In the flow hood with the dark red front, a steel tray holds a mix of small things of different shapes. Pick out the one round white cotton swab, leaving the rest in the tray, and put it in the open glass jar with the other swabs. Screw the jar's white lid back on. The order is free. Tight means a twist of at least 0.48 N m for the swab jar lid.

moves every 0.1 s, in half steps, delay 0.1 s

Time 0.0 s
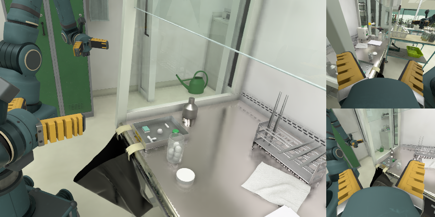C529 R451563352530508595595502470087e379501329 L434575496567507426425509434087e393495499

hold
R500506500 L500506500
R500518500e500518500 L500518500e500518500
R500534500e500536500 L500534500e499534497
R500548500e500546500 L500548500e502546501
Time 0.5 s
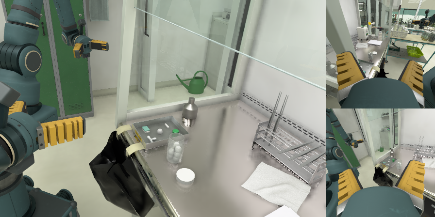C529 R451565352530508595595502470087e380503328 L434578496567507426425509434087e394496500

R500550500e504546498 L500550500e502548508
R500550500e504546498 L500550500e500546507
R500544500e503542499 L500544500e499542502
R500542500e500542500 L500542500e501542498
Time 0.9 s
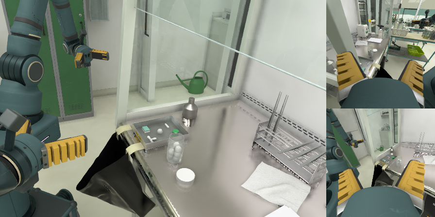C529 R451576352530508595595503470087e380512328 L434588496567507426426509434087e394506501

R500536500e497540501 L500538500e499540495
R500526500e493536505 L500526500e495534485
R500512500
L500502500
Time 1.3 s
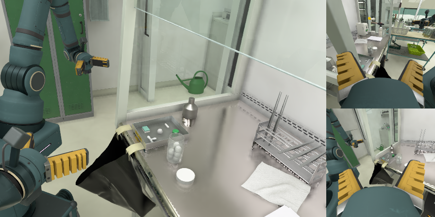C529 R451583352530508595595502470087e379521328 L434595496567507426425509434087e393514500

hold
hold
hold
hold
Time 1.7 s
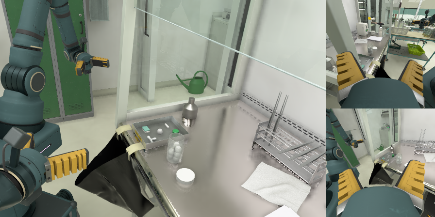C529 R451583352530508595595502470087e379521329 L434595496567507426425509434087e393514499

hold
hold
hold
hold
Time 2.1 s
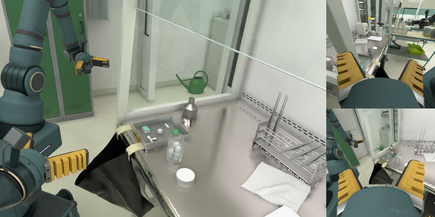C529 R451583352530508595595502470087e379521329 L434595496567507426425509434087e393515499

hold
hold
hold
hold
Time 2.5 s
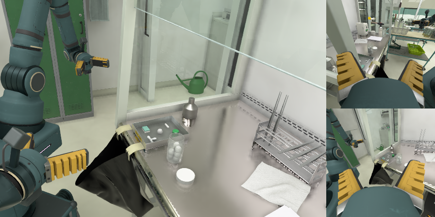C529 R451583352530508595595502470087e379521329 L434595496567507426425509434087e393515499

hold
hold
hold
hold
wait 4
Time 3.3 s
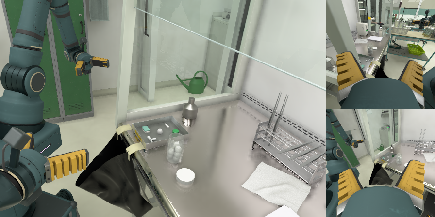C529 R451583352530508595595502470087e379521329 L434595496567507426425509434087e393515499

hold
hold
hold
hold
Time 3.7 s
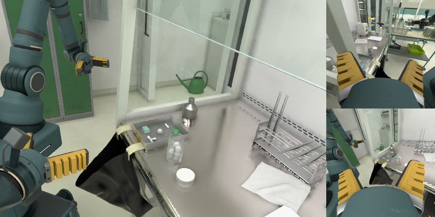C529 R451583352530508595595502470087e379521329 L434595496567507426425509434087e393515499

hold
hold
hold
hold
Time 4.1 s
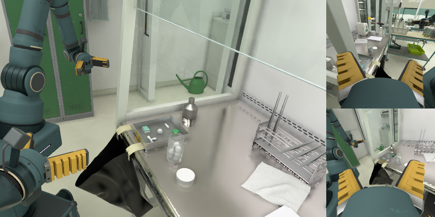C529 R451583352530508595595502470087e379521329 L434595496567507426425509434087e393515499

hold
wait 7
L493524492499506502460
L488550481495514504460
L481580468492524507460
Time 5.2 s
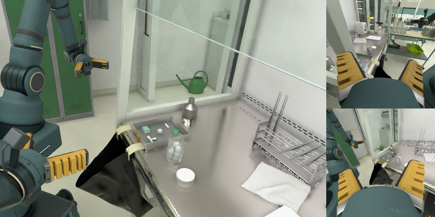C529 R451583352530508595595502470087e379521329 L433599495564507424423508436087e394515501

L478598455492532509500
L478602443493538512460
R502502501 L478598434495542513500
R507508508500502500500 L485588422498544515500
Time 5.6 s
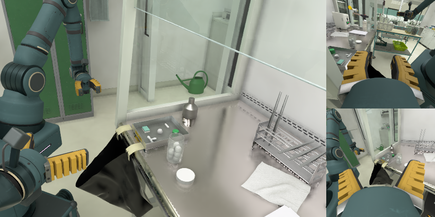C529 R451583352530508595595502470087e379521329 L429618485544505411410499456049e401530519

R512516519500504500500 L492578407504546516500
R523530536500508500500 L503556395513544517500
R533542551500512500500 L516538385523542516500
R538548557500514500500 L533518387536532514500
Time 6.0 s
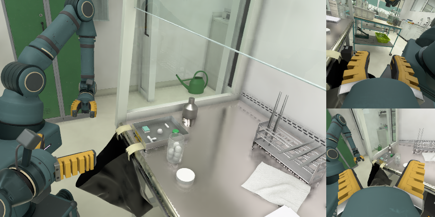C529 R455587358534508594594502466087e382522329 L428633464512513402402489486047e415543526

R537548556498514499500 L550506390546522513500
R537548556498516499500 L570500400557510510500
R536550558498516499500 L587500414565498508500
R537550556499518502500 L597502441567480509500
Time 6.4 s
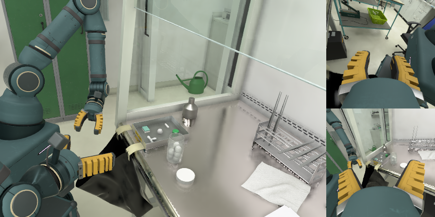C529 R463597370544508590590502456087e390525330 L440635442496546411401483496047e425535511

R535548555500518500500 L600502468564464510500
R533544551498516499500 L594502494555456509500
R532542549498514499500 L585504510546450508500
R529536542498514499500 L572504519535452507500
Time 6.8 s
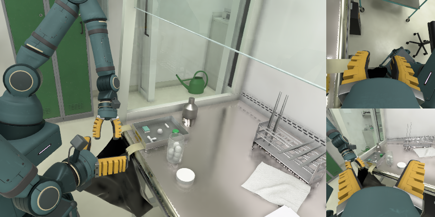C529 R470607381554508584584501446087e400531332 L459636436509579439407484466047e425524495

R524532537500512500500 L562502525526454506500
R521530531499512502500 L551502528522456506500
R521528528500510500500 L547504527519458507500
R520528533500510500500 L546504532518456506500
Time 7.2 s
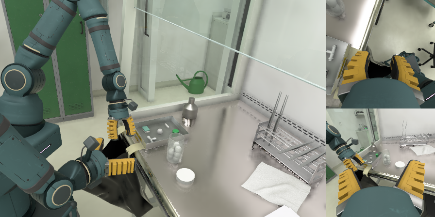C529 R475614388561509579579501439087e407535334 L471637441521589460424489436047e426521485

R524534535500512500500 L550502538516448505500
R527538541498512499500 L553502545515442506500
R533544547498514499500 L555502553515432506500
R537552552500516500500 L561502561513424505500
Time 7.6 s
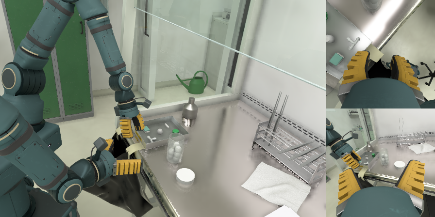C529 R481621396567509574574500433087e415541337 L481638450528594479454494411047e427518471

R536556553500516500500 L562502569510420503500
R535554551498514499500e551548548 L560502572508420502500
R535554548500512500500 L557506573504420500500e538544395
R531550541500508500500 L553512568503426499500e545556415
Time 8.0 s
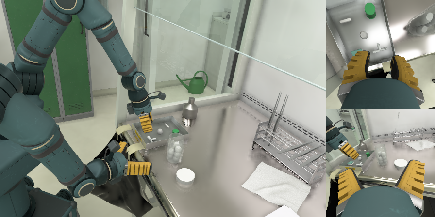C529 R488633407574509567567500426087e426552346 L494638464531595503510500400047e433522448

R526544534 L545524558501440498500
R521536524 L535532543501458498500
R511524513 L520528525501476498500
R503510506 L508514510
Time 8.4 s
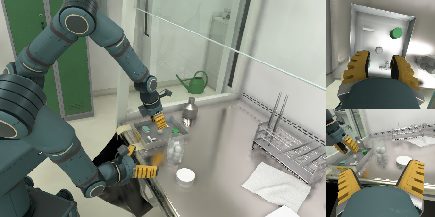C529 R494642414576508565565500424087e433561352 L503643475528595515547500412047e442533435

hold
L500500500500500500500
L500502500
hold
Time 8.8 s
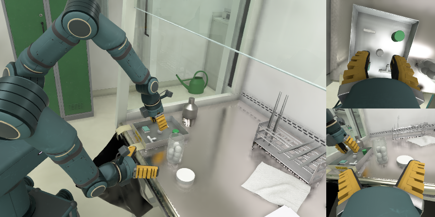C529 R494642414576508565565500424087e434562353 L504644475528595516548500413047e444535435

hold
L503510502
L506524506
L511540509
L513548510
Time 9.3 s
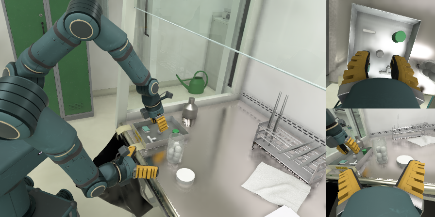C529 R494642414576509565565500424087e434562353 L504646476528595516549500413047e446536436

L510540506
L507524504498500499470
L503510502
L502504501500500500500
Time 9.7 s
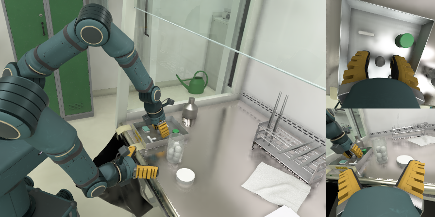C529 R494642414576509565565500424087e434562353 L506654477528595516549500413047e451541440

hold
hold
hold
L500500500500500500494
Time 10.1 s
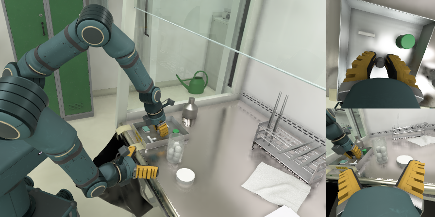C529 R494642414576509565565500424087e434562353 L507655478528595516549500413022e451541440

hold
hold
L501482498
L501456494
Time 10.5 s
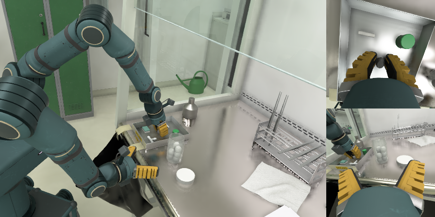C529 R494642414576509565565500424087e434562353 L507655478528595516549500413019e451541440

L507422481500504500496
L512400463500510500490
L520400442500528500510
L528410421500546500505
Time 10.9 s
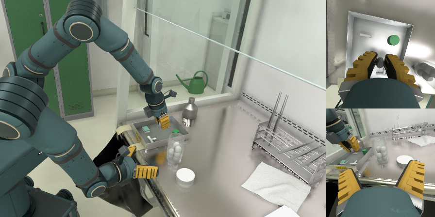C529 R494642414576508565565500424087e434562353 L508641474529595514546500411015e444536432

L535430405500560500500
L539452398501562498500
L539474393500558496500
L535494400500548496500
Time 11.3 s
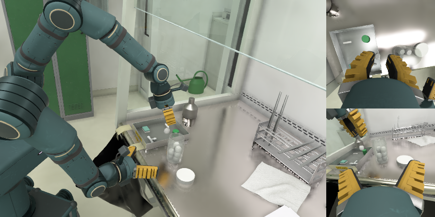C529 R494642414576508565565500424087e434562353 L514625455533594503509500400024e435529430

L529514419499532497500
L521528445501516498500
L512526472
L504516489
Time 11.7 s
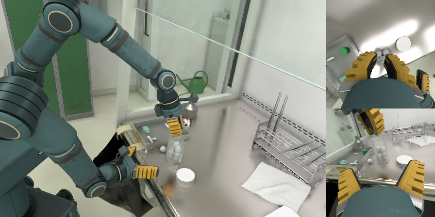C529 R494642414576509565565500424087e434562353 L520627438534594495484501401019e437531427

hold
hold
hold
hold
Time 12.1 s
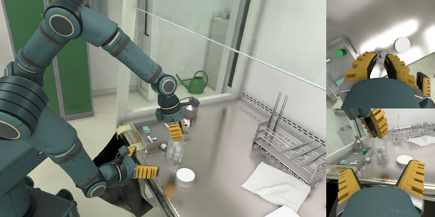C529 R494642414576509565565500424087e434562353 L521629437534594495484501401019e438533426

hold
hold
hold
hold
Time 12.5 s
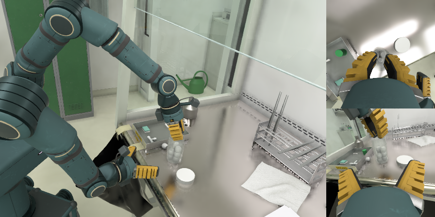C529 R494642414576509565565500424087e434562353 L521629437534594495484501401019e438533426

hold
hold
L499500502500502500500
L493494512501512503500
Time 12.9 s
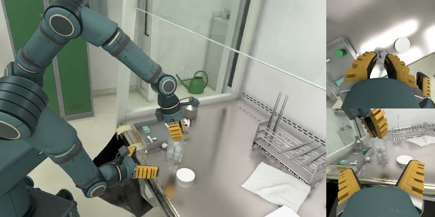C529 R494642414576509565565500424087e434562353 L521629437534594495484501401019e438533426

L484490528502526504523
L474490548503548506500
L466496561504566509500
L465512560504574509500
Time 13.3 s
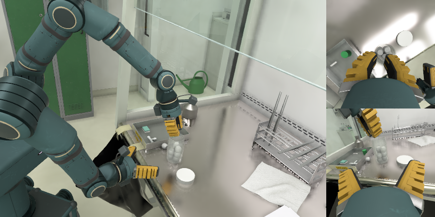C529 R494642414576508565565500424087e434562353 L518627442531595490465502406019e438529435

L466530554503576506500
L475550539501572503500
L483562525499566502500
L492564509497546501500
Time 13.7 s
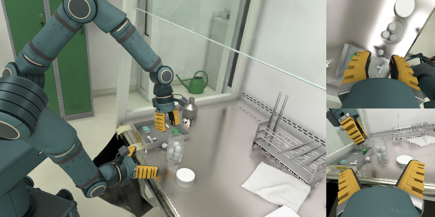C529 R494642414576509565565500424087e434562353 L511633453518596479423501437043e442528453

L498552499497522501500
L500534496
L501516498500502500500
L501504498
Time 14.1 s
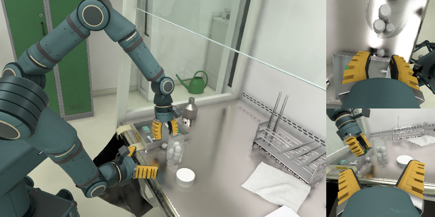C529 R494642414576509565565500424087e434562353 L510644454512596475411500455043e448534458

hold
hold
hold
L499512497
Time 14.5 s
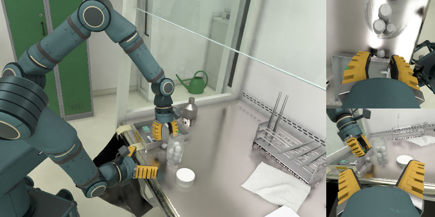C529 R494642414576509565565500424087e434562353 L510644454512596475411500455043e448535458

L501528494
L503542488502500501500
L504548486
L503538488
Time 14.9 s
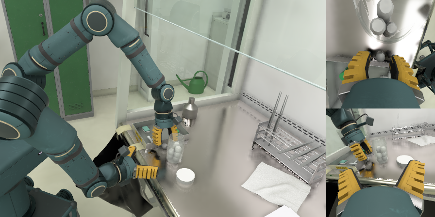C529 R494642414576509565565500424087e434562353 L511651452512596475411500455043e451538457

L503522495500500500474
L501510498
hold
L500502500
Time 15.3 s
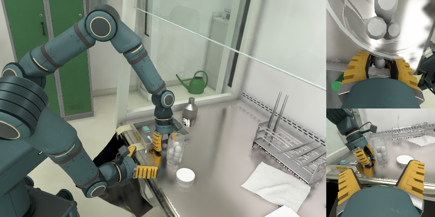C529 R494642414576509565565500424087e434562353 L511655451512596476411500455036e454542456

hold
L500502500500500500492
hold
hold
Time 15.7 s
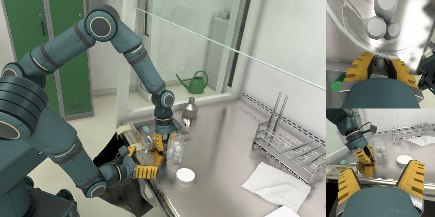C529 R494642414576509565565500424087e434562353 L511655451512596475411500455020e454542456

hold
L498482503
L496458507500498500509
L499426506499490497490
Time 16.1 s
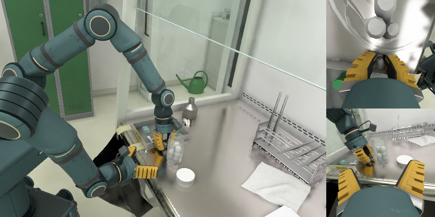C529 R494642414576509565565500424087e434562353 L511653451512596475411500455018e453541456

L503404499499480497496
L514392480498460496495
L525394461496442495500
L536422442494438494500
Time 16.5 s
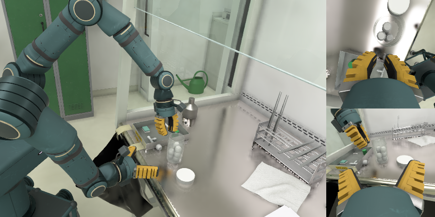C529 R494642414576508565565500424087e434562353 L512633449520595477422501437019e443530454

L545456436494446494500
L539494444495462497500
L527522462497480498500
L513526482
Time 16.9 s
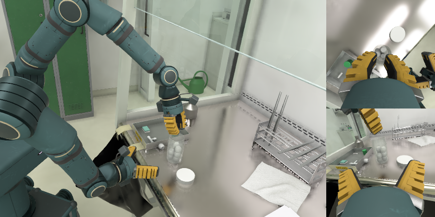C529 R494642414576508565565500424087e434562353 L520626438529594482447500415019e439528441

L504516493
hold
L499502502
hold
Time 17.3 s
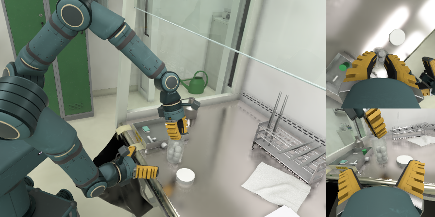C529 R494642414576509565565500424087e434562353 L521629436530594482448500414019e441530439

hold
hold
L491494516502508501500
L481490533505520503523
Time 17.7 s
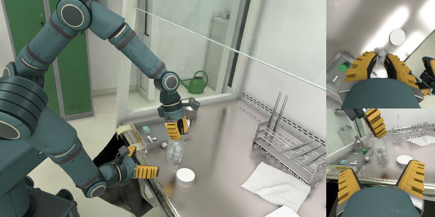C529 R494642414576509565565500424087e434562353 L521629436530594482448500415019e441530439

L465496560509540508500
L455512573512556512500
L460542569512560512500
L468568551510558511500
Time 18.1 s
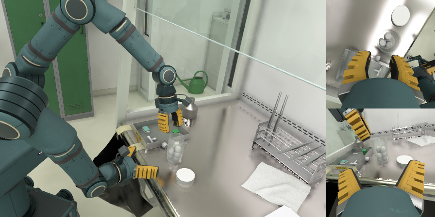C529 R494642414576509565565500424087e434562353 L514629449519596481424502435043e440528448

L480574526507540508500
L494562506502520504500
L499536497
L499518497
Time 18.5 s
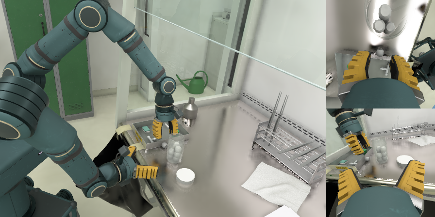C529 R494642414576509565565500424087e434562353 L510643453510598481411500455044e447534453

L500504500500500500500
hold
hold
L502514497
L504528493
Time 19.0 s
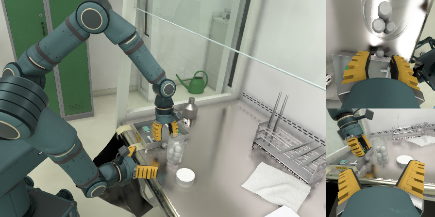C529 R494642414576509565565500424087e434562353 L510644453510598481410500455044e448535453

L506544490
L506548490
L502540492
L502522497500500500469
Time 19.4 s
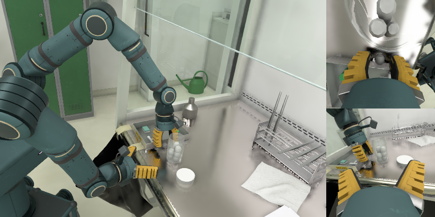C529 R494642414576509565565500424087e434562353 L511652452509598481410500455044e453540452

L501510498
hold
hold
L500500500
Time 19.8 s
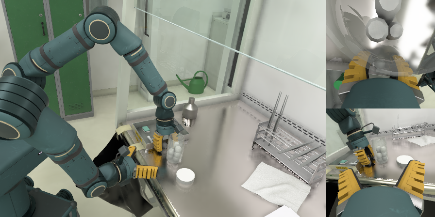C529 R494642414576509565565500424087e434562353 L512655451509598481410500455030e454542452

hold
L500502500500500500493
hold
L500500500
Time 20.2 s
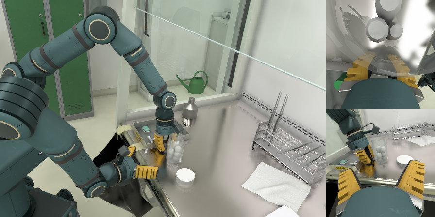C529 R494642414576509565565500424087e434562353 L512655451509598481410500455017e454542452

hold
hold
L499486502500500500508
L497470505
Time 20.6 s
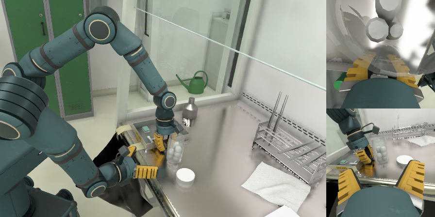C529 R494642414576509565565500424087e434562353 L512655451509598481410500455015e454542452

L495456509
L496452511
L498462508
L498478503501500503506
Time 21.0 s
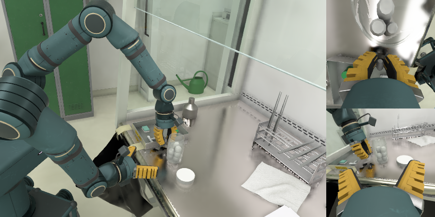C529 R494642414576508565565500424087e434562353 L511648453510598481410500455016e450537453

L499490502
L500496500500500500500
hold
hold
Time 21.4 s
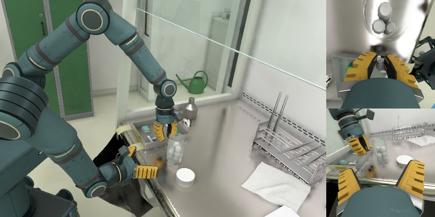C529 R494642414576509565565500424087e434562353 L511644453509598482411500455016e449535452

hold
hold
hold
hold
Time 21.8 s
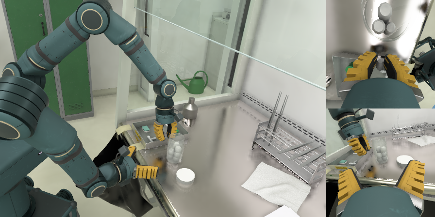C529 R494642414576509565565500424087e434562353 L510644453509598481411500455016e449535452

L500486500
L501466498500496500500
L507440492498484496500
L513424482497468494500
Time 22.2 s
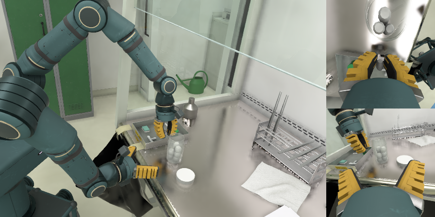C529 R494642414576509565565500424087e434562353 L511640453510598482412500453016e447534452

L522422466493454492500
L531434451492446490500
L539462442489446491500
L540488440489452491500
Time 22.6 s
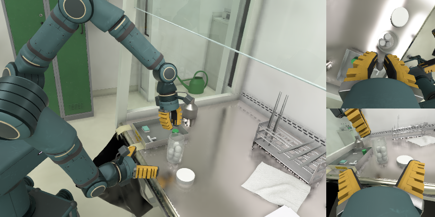C529 R494642414576508565565500424087e434562353 L516625445522596482432502427016e439527447

L532514454492468493500
L520528465496484495500
L509524484498494496500
L503512495
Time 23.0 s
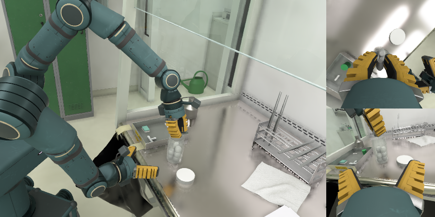C529 R494642414576509565565500424087e434562353 L522628436529594482448500415016e440530439

L500504500
hold
hold
hold
L500498500500500500523
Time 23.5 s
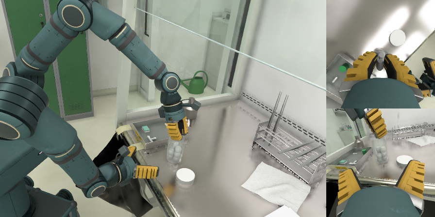C529 R494642414576509565565500424087e434562353 L522629436530594482448500414016e441531439

hold
L500500500
hold
L502500497501500503500
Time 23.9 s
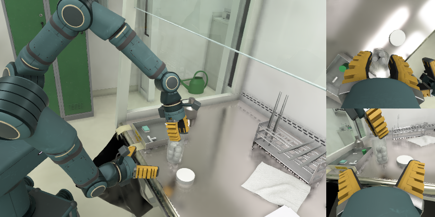C529 R494642414576509565565500424087e434562353 L522629436530594482448500414039e441531439

L507490481503498506500
L515484458505496512535
L524486426511492525500
L530504404520488537500
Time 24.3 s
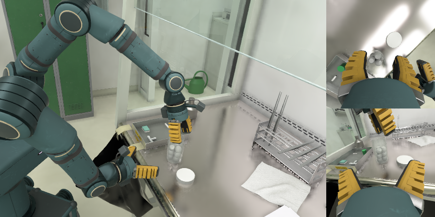C529 R494642414576509565565500424087e434562353 L524626430524596485450499413068e441533434

L524544412522488538500
L516580437519490532500
L507588472510494518500
L504580486
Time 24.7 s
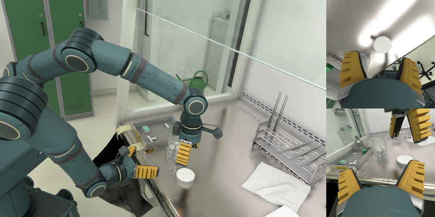C529 R494642414576509565565500424087e434562353 L528634415502600499457500410075e449553417

L500548496
L500524500
hold
hold
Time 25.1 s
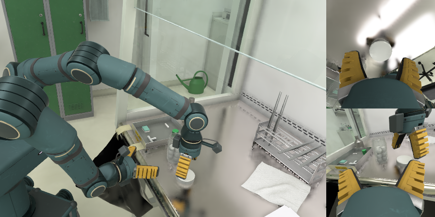C529 R494642414576509565565500424087e434562353 L528646413500600500458500409075e452561415

hold
L500512500
L503524499500498500500
L503540499
L502544501498498499500
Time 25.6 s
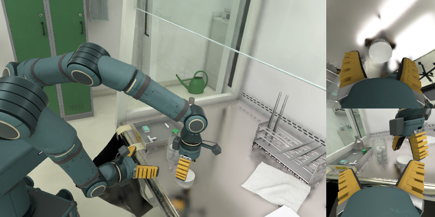C529 R494642414576509565565500424087e434562353 L529648413500600500458500409075e453562415

L499536502
L500520500500500500471
L501508498
L500506500
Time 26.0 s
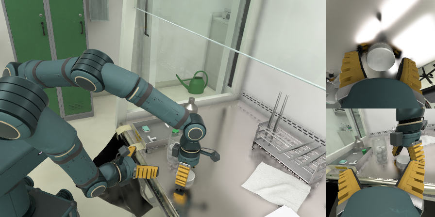C529 R494642414576509565565500424087e434562353 L529655413500600500459500409075e455566415

hold
hold
L500502500
hold
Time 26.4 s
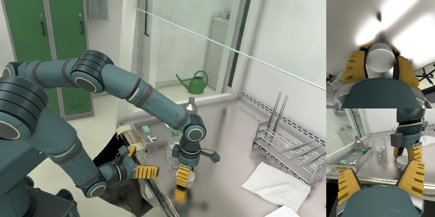C529 R494642414576509565565500424087e434562353 L529656413500600500459500409058e455567415

hold
hold
L500488500
L499468502
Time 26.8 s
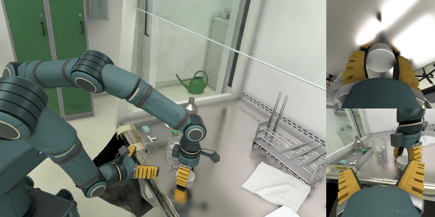C529 R494642414576509565565500424087e434562353 L529656413500600500459500409058e455567415

L499434506
L496410511
R502500501 L491400523e473438510
R505500503 L484406535e472438512
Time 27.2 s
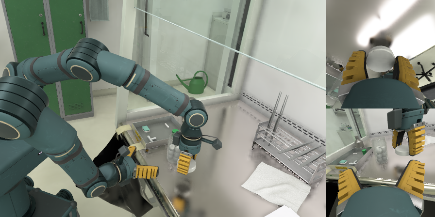C529 R494642414576508565565500424087e434562353 L528641415500600500459500409058e452559416

R521502519 L480416553
R539504537500502500500 L474436568
R556506551 L473468574
R563506555 L474496568
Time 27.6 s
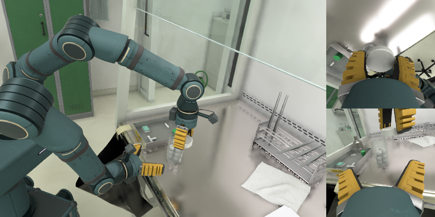C529 R500643419576508564564500424087e435564356 L524625427500600500459500409058e446546420

R559506550 L479516552
R547504539 L488522537
R528502523 L493518519
R513500510
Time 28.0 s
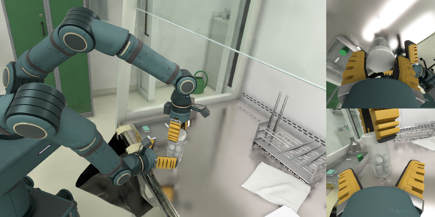C529 R511644429576508564564500424087e438570363 L520628437500600500459500409058e445541425

R502500504 L500502500
hold
hold
hold
R511502509
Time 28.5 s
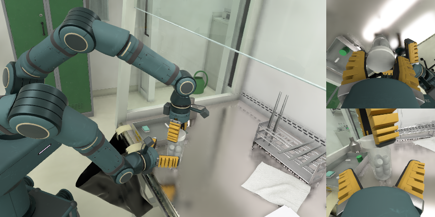C529 R511644430576508564564500423087e439571365 L520629437500600500459500409058e446542425

R523504520499500502500
R535506532 L501500498
R538504534 L499500497500502500500
R531502527 L500500496
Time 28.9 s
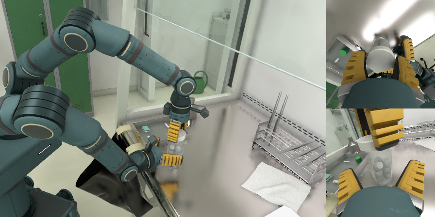C529 R516644433576509564564500424087e440573368 L520629437500600500459500409058e446542425

R519502516
R509500505
hold
hold
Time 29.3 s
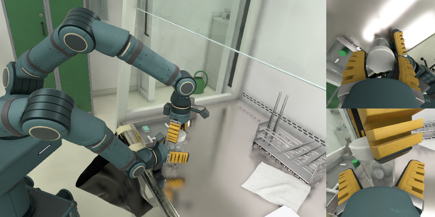C529 R520645437576509564564500424087e441576371 L520629436500600500458500409058e445542425

R500500500500500500460
R500500500500500500460
R500500500500500500460
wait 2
R500500500500500500475
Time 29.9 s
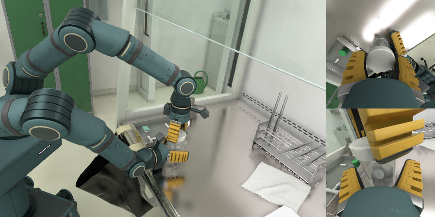C529 R520645437576509564564500424071e441576371 L520629436500600500458500409058e446542425

hold
hold
L500502500
L500508500
L500516500
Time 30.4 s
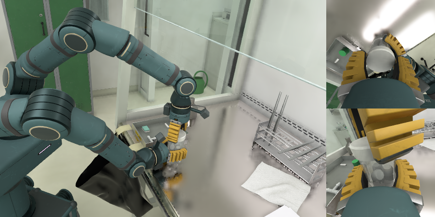C529 R520645437576509564564500424056e441576371 L520629436500600500458500409058e446542425

L500520500
L500518500
L499512502
hold
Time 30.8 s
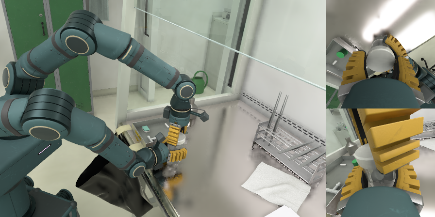C529 R520645437576510564564500424056e441576371 L520632436500600500458500409058e447543424

hold
L500508500500522500500
L500508500501548498500
L500506500501576498500
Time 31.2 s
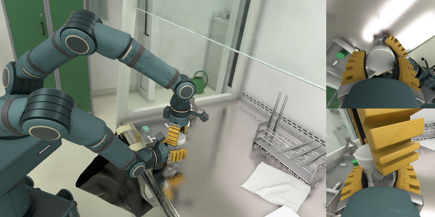C529 R520645437576510564564500423056e441576371 L520632436500600500453500412058e447543425

L500506500500596500500
L501506503500610500500
L501506503500614500500
R500500500 L501506503501612498500
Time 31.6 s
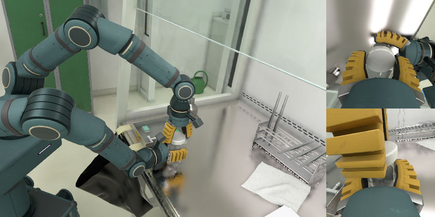C529 R520645437576510564564500423056e441576371 L520632436500600500410500457058e447540431

L502506501501610498500
L502506501500610500500
L502506501500610500500
L503506502498610499500
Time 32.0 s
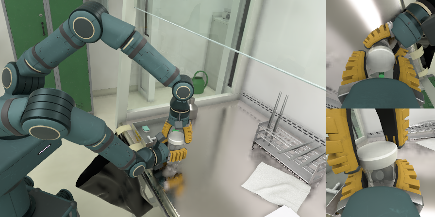C529 R520645437576510564564500423056e441576371 L519632436500600500406500534058e449538439

L503504502498610499500
L503504502498612499500
L503504499500612500500
L503504499500612500500
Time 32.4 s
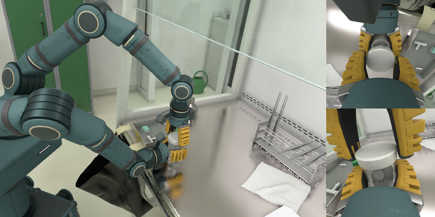C529 R521645437576510564564500423056e441576371 L519633436500600500458500591058e450537447

L503504499498612499500
L503504499498612499500
L503504499498612499500
L503504499500614500500
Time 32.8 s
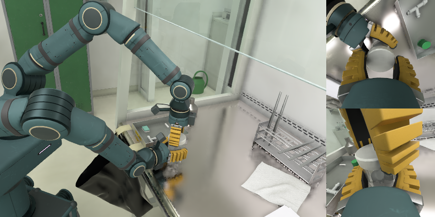C529 R521645437576510564564500423056e441576371 L520633436500600500535500594058e451538455

L503504499500614500500
L501504498500610500500
L501504498500612500500
L501502498500614500500
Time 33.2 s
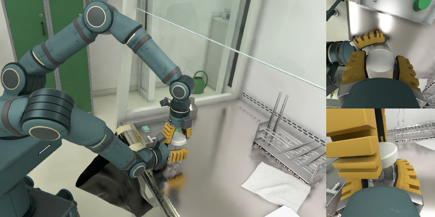C529 R521645437576510564564501423056e441576371 L520633436501600500591499541058e452539461

L501502498500608500500
L501502498500594500500
L501502498500574500500
L499502497500546500500
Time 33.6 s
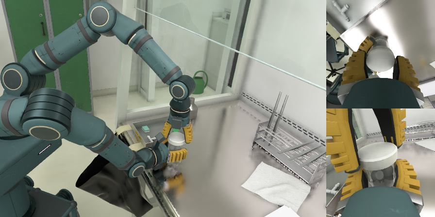C529 R520645437577509563563500422056e441576371 L520633436501600500595499469058e453541467

L498502499502522501500
hold
hold
R501500503498494499521 L498502499500506500518
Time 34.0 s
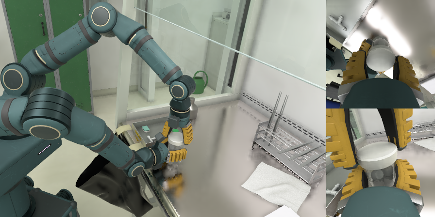C529 R520645437578509562562501422056e441576371 L520633436501600500588499453058e454542468

hold
hold
hold
hold
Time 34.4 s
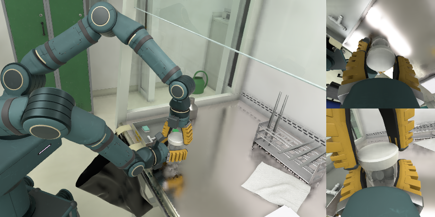C529 R520645437577509563563500422076e441576371 L520633436501600500588499452059e454542468

hold
R497500498500498500507 L500498500
R486500487 L496484495
R471496474 L489464487499500497500
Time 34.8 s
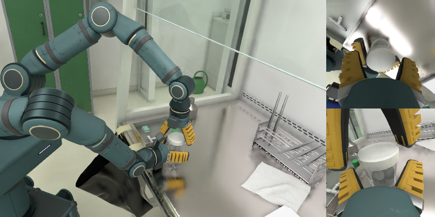C529 R520645437576509564564500424087e441576371 L520633436501600500587499451075e454542468

R447490455 L468446463496500486500
R430484441e481450457 L451440441495500474500
R423482437 L439448430494500466500e429426479
R430484441 L442464433494500466500
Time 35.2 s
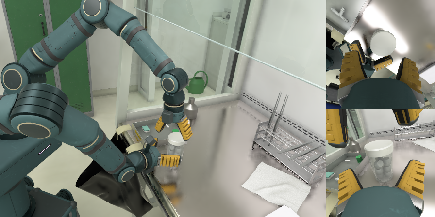C529 R510643429576509564564500424087e438569364 L514624429510599498586490451075e446533468

R449488456 L457480447495502476500
R468494472 L472490465496500486500
R484496488 L485496482
R496498495 L494498494499500497500
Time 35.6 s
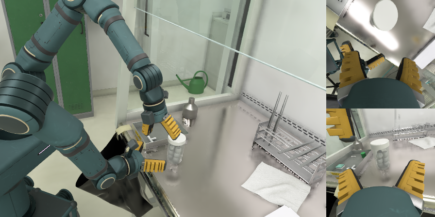C529 R499640419576510564565500424087e435562357 L504618418528596494583473451075e436523463

hold
hold
hold
hold
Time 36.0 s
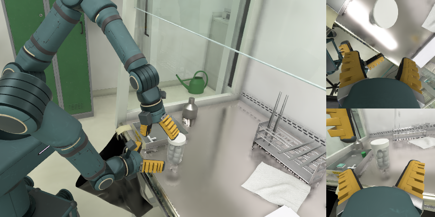C529 R498640419576509564565500424087e434562356 L504618417529595494582472451075e435523463

R500500500
hold
hold
hold
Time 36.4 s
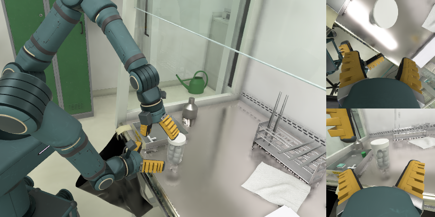C529 R498640419576509564565500424087e434562356 L504618417529595494583472451075e435523463

hold
hold
hold
hold
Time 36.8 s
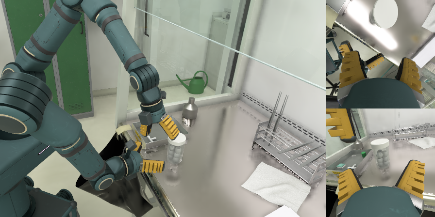C529 R498640419576509564565500424087e434562356 L504618417529595494583472451075e435523463

done
